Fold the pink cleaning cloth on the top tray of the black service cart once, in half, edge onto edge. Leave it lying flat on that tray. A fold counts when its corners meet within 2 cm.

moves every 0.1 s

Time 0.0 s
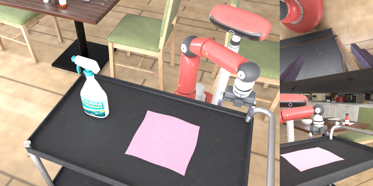C546 R600712424500600500593500464110e563677499

R499500500
R499497500
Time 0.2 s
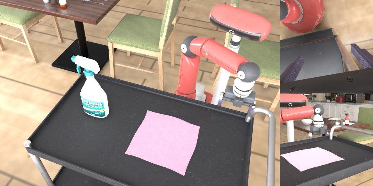C546 R600712424500600500593500464110e563677499

R499489500e500491499
R499481500e500482500
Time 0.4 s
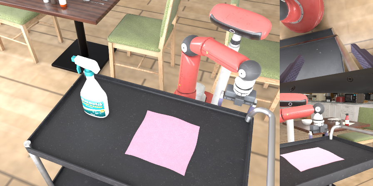C546 R600709424500600500593500463110e563676498

R499477501e500477500
R499478501e500478500
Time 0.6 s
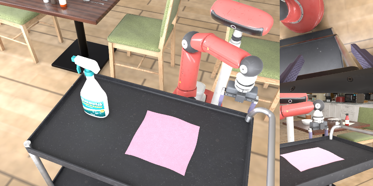C546 R600704424500600500593500464110e563671498

R499481500e500479500
R499489500e500486500
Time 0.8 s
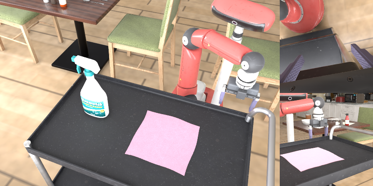C546 R600700424500600500593500463110e563666498

hold
hold
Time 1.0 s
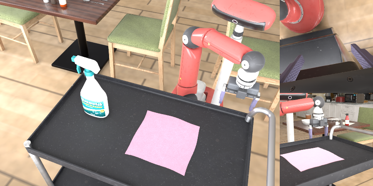C546 R600700424500600500593500463110e563665499

hold
hold
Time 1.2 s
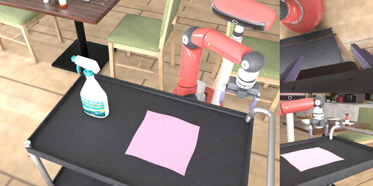C546 R600700424500600500593500463110e563665499

R499485502499500500460
R498470504498500501460
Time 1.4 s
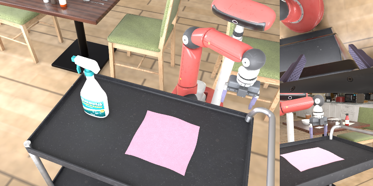C546 R600698424500600500593500464100e563665498

R490459502497500501467
R481454497496501501500
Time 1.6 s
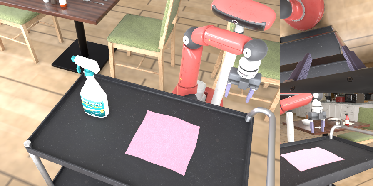C546 R598687424499600496593500463068e563665497

R468459489496501501500
R458470482496500502500
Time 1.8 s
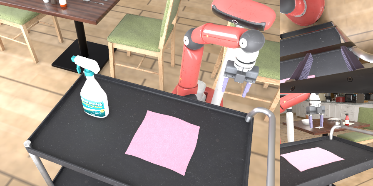C546 R590678421498600493593499463067e564664495

R452482476496500502500
R449490474496501502500
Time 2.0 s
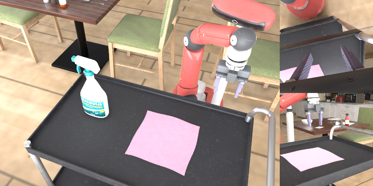C546 R580675416497599490593500463067e564664493

R449498472496501502500
R449502472496501502500
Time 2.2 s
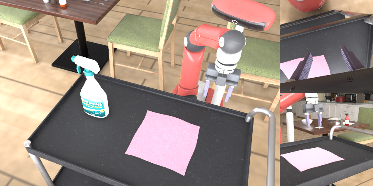C546 R569675410495599488593500462067e564664491

R449506472496500502500
R450509472496500502500
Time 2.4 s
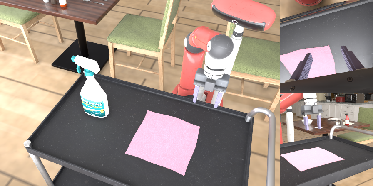C546 R558677404494599485593500462067e564664488

R451511472495501502500
R451512472495501502500
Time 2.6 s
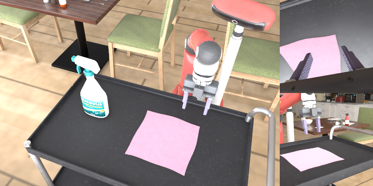C546 R548679398493598482592500461067e563664485

R452514472495501502500
R453516472496500502500
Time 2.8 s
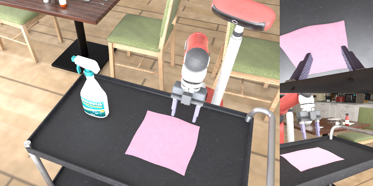C546 R538682392492597479592500461067e563664481

R459515476496500502500
R465513481
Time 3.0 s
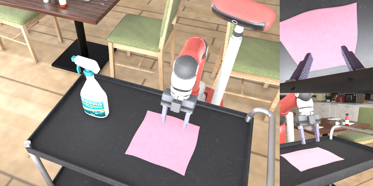C546 R529686387490597477592500461067e562664476

R474510487498500501500
R482508491
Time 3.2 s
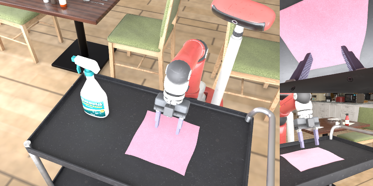C546 R524688384490597476592500461067e561664473

R491504496
R497501499499501500500
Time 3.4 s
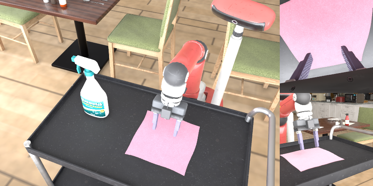C546 R523689383490596476592500461067e561665471

R499499501
hold
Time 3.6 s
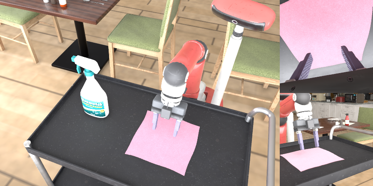C546 R522689383490596475592500461067e561665472

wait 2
R500499502
hold
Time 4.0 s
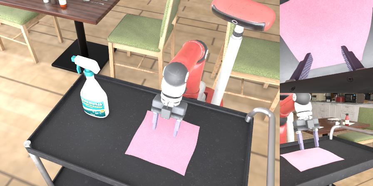C546 R523689383490596475592500460067e561665472

R499499502
hold
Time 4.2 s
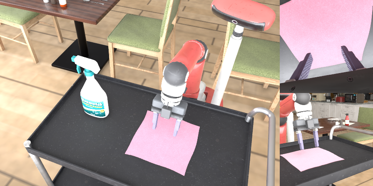C546 R523689383490596475592500461067e561665472

hold
R500499501
R500506499
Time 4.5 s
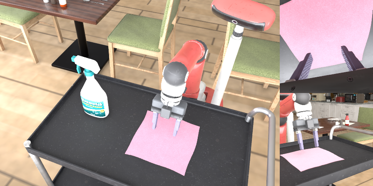C546 R522689383490596475592500460067e561665472

R500518497
R500525496500499501500
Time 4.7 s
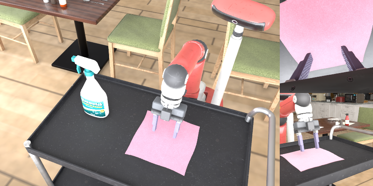C546 R522692382490596475592500460067e561665472

R500523498
R500513499
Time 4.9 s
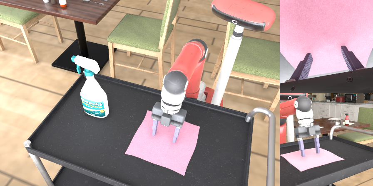C546 R523698382489596475592501461067e561664474

R500501500
hold
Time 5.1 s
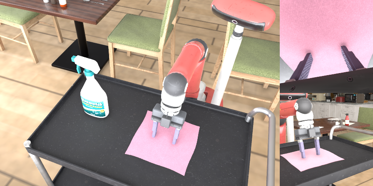C546 R523698381489596475592501461067e561664474

R499499501
R499501501
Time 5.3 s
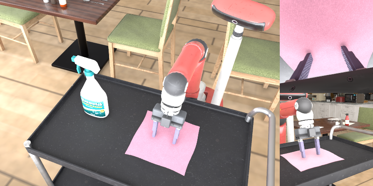C546 R523698381489596475592501461067e561664473

R499502501
hold
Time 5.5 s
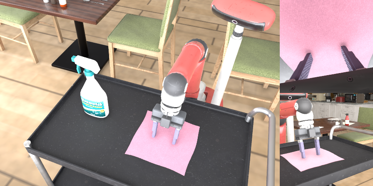C546 R522699381489596475592501461067e561664474

R500501502
hold
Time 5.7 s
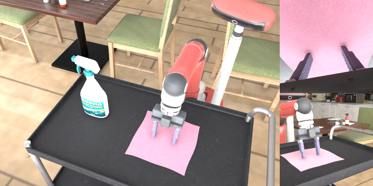C546 R523699381489596475592500461067e561664474

hold
hold
hold
R500502501
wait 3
R499503501
hold
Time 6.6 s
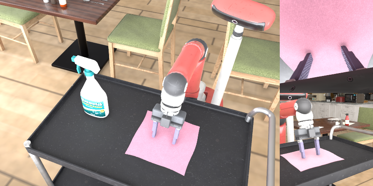C546 R523699381489596475592500461067e561664474

hold
R500503501501500500493
hold
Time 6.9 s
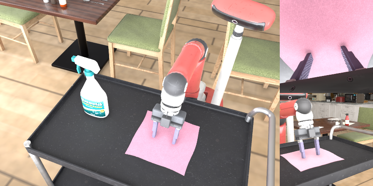C546 R523699381489596475592500461061e561664474

R499502501501500500493
hold
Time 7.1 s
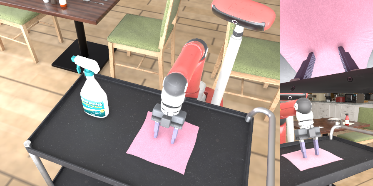C546 R523699381489596475592500461054e561664474

R499503501501500500493
hold
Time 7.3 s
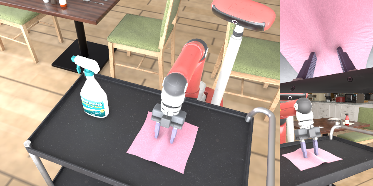C546 R523699382489596476592500461047e561664474

R499503500501500499493
hold
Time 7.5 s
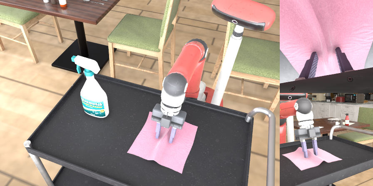C546 R523699382490597476592500461041e561664473

R499502500501500500493
hold
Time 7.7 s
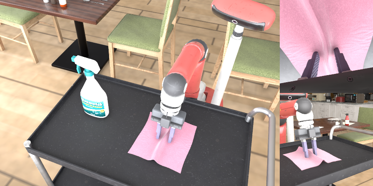C546 R523699381490597476592500461034e561664473

R499503501501500500493
hold
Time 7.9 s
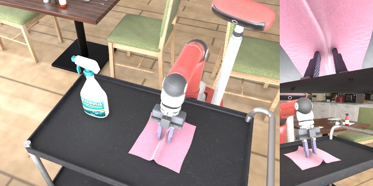C546 R523699381490597477592500461027e561665472

R499502501501500499493
hold
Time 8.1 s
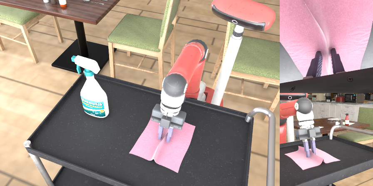C546 R523699381490597477592500461020e561665472

R499503501500500500493
R499503501500500500500
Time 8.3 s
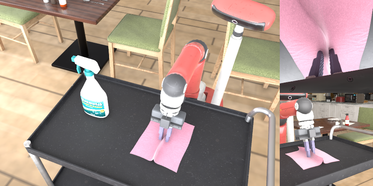C546 R523699381490597477592500461014e561665472

R500503501501500500495
hold
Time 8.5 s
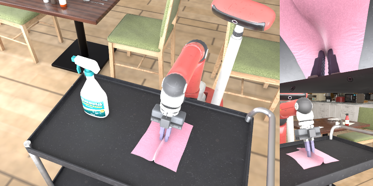C546 R523699381490597478592500461008e561665472

R499502501501500499497
hold
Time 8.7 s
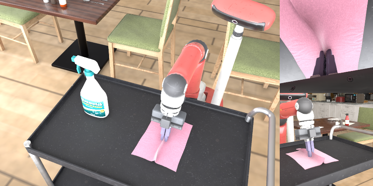C546 R523699381491597478592500462003e561665471

R499503501501501500497
hold
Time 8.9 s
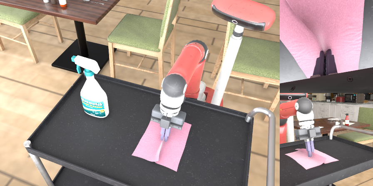C546 R523699381491597478592500461003e561665471

R499503501501500500500
R499503501501500500504
hold
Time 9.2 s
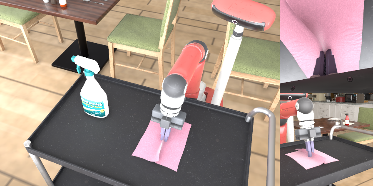C546 R523699381491597479592501461003e561665471

hold
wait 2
R499499501497500492500
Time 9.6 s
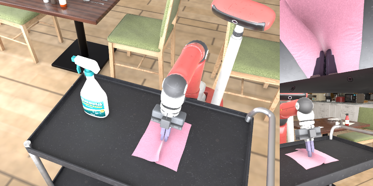C546 R523699381491597479592501461003e561665471

R499495501495500486500
R498495501496500489500
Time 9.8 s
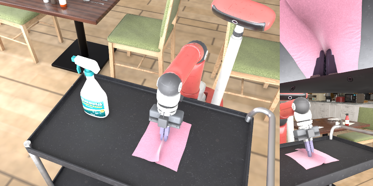C546 R523698381500597476592490461003e560665471

hold
hold
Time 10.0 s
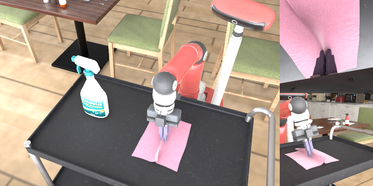C546 R522698381504597474591486461003e560665470

hold
hold
hold
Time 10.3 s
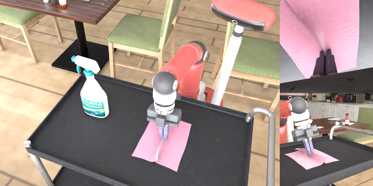C546 R523698381504597474591486461003e560665470

R497494503495500491500
R495486504493500486500
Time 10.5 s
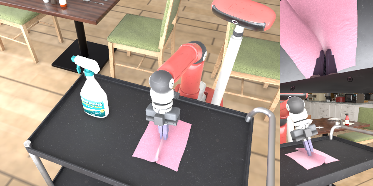C546 R522696382511595470590477462003e560665470

R499469503500500503500
R512455496511499527500
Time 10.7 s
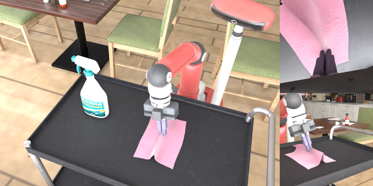C546 R522688382504596473591485462003e559665469

R539457485517500540500
R561472475517501542500
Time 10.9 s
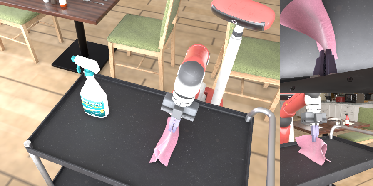C546 R532680378475596486591518462003e562666462

R572494470513500533500
R573514470507500520500
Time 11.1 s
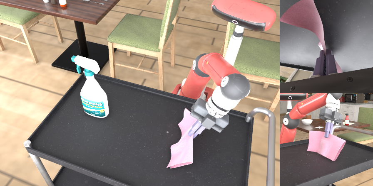C546 R548681371455589494585540465003e568669453

R567529473499500500500
R558533477494500485500
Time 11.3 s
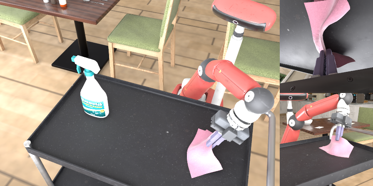C546 R562688365458590492586537464003e574671448

R535528487496500489500
R514521495500500501500
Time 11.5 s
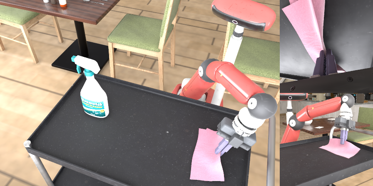C546 R568693363463592491587532463003e574671448

R504511500501500504500
R500503501501500502500
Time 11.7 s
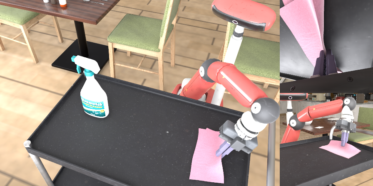C546 R568695362460591491586534463003e575671448

hold
hold
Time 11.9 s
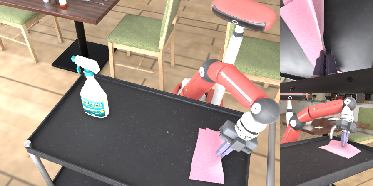C546 R568695362460591492586535463003e575671448

hold
R501499502498500496530
R503499504497500492500
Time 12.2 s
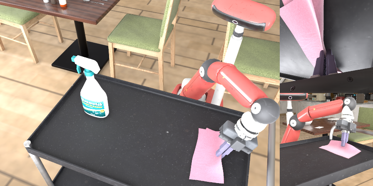C546 R568695362460591492586534463003e575671448

R508500512495500488500
R514502518494500486500
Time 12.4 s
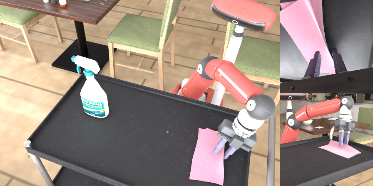C546 R570696364469594488589524462032e573669452

R519502521494500486500
R522503518494500486500
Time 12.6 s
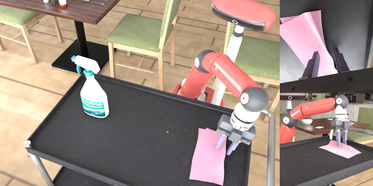C546 R574696369479596484591513461033e571667460

R522502512496500489500
R520499506497500493500
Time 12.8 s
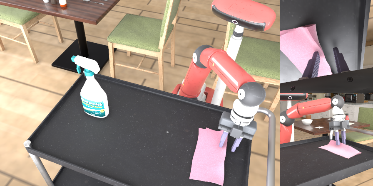C546 R579697371488597480592504461033e570666465

R515492502
R508482501
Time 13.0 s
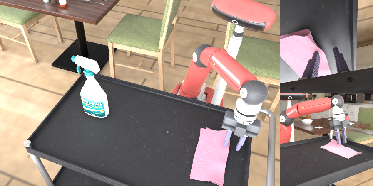C546 R582696372490597479592501461033e570666465

R501471504500499499500
R496463507
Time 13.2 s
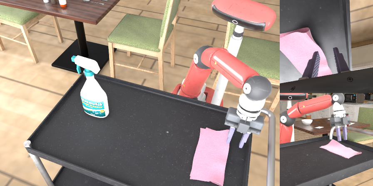C546 R583690372491597479592501461033e571666463

R491461513
R489464517
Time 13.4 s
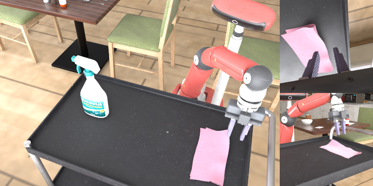C546 R582682374491597479592500462033e571667461

R488471518
R490480516
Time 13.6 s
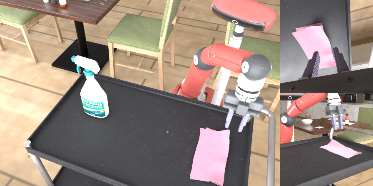C546 R579675378491597479592500462033e570667461

R494490510
R497496505
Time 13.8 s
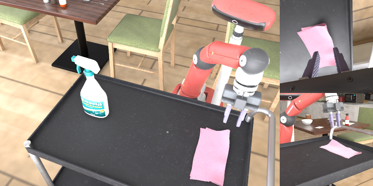C546 R578672380491597479592500462033e570666462

hold
hold
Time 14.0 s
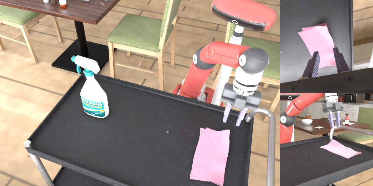C546 R578672380491597479592500462033e570666462

R491510505503501499500
R482521510506501497500
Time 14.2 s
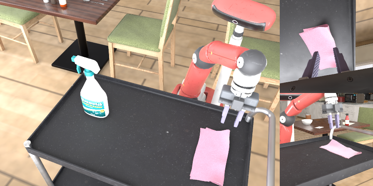C546 R575676381492598482592501461033e570666463

R475532513506501497500
R475539513504500498500
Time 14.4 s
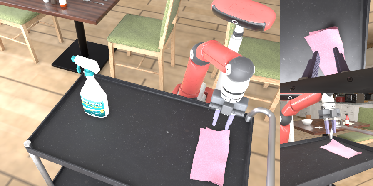C546 R571681383494599485592500460033e567665468

R482538510502500499500
R489531507
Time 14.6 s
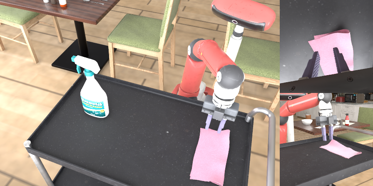C546 R567691386495599487592500460033e566664474

R496523503
R499516502
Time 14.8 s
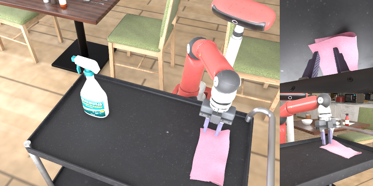C546 R566696386494599487592500460033e565664476

R504509500
R509502499
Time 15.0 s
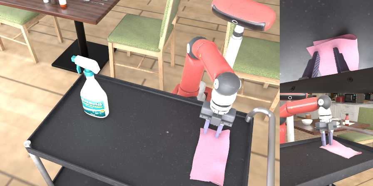C546 R567698386494599487592500460033e565664477

R516499498
R520499497
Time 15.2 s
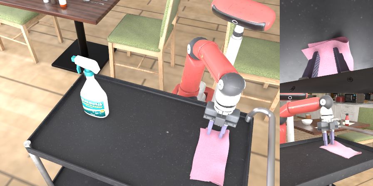C546 R571697385494599487592500461033e566664476

R522499496
R522499496
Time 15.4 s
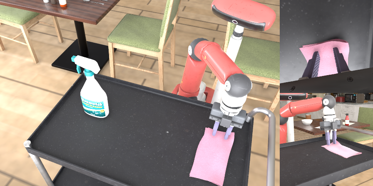C546 R576697384494599487592500460033e566664475

R522499496
R521499496
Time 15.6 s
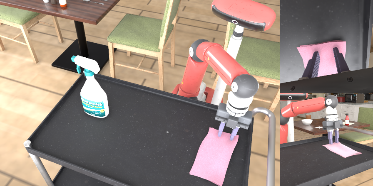C546 R581697383494599487592500460033e567664473

R519500496
R517498498
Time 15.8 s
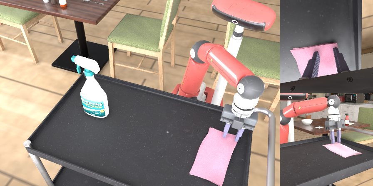C546 R585698382494599487592500460033e568665471

R510491500
R504482502
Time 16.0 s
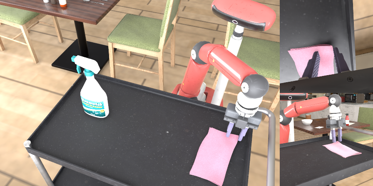C546 R587695382494599487592500460033e569665470

R503470508499500500500
R505461515498500501500
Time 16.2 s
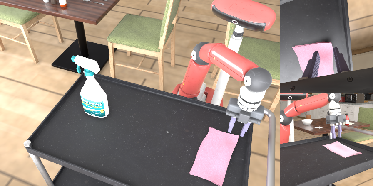C546 R588688384494599486592500460033e569665469

R509461525497500501500
R512468531496500502500
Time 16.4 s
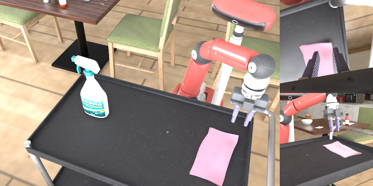C546 R590680389493598484592500460033e569665470

R512477531495500502500
R510486526496500502500
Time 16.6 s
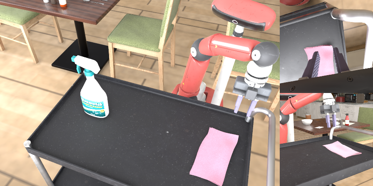C546 R593676395491598480592500460033e569664474

R505493515
hold
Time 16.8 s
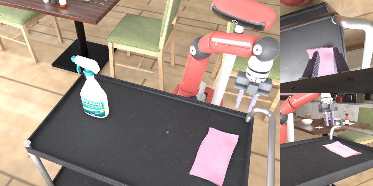C546 R594675398490597479592501460033e568664477

hold
hold
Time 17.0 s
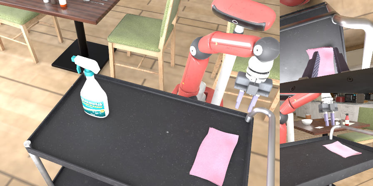C546 R594675398491597479592501460033e568664477

hold
hold
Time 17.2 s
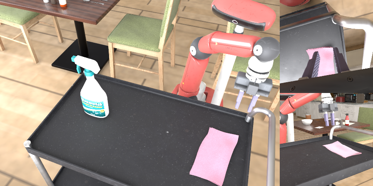C546 R594675398491597480592501460033e568664477

hold
hold
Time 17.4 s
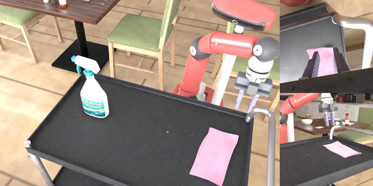C546 R594675398491597480592501460033e568664477

hold
hold
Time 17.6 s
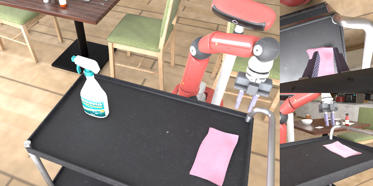C546 R594675398491597480592501460033e568664477

done
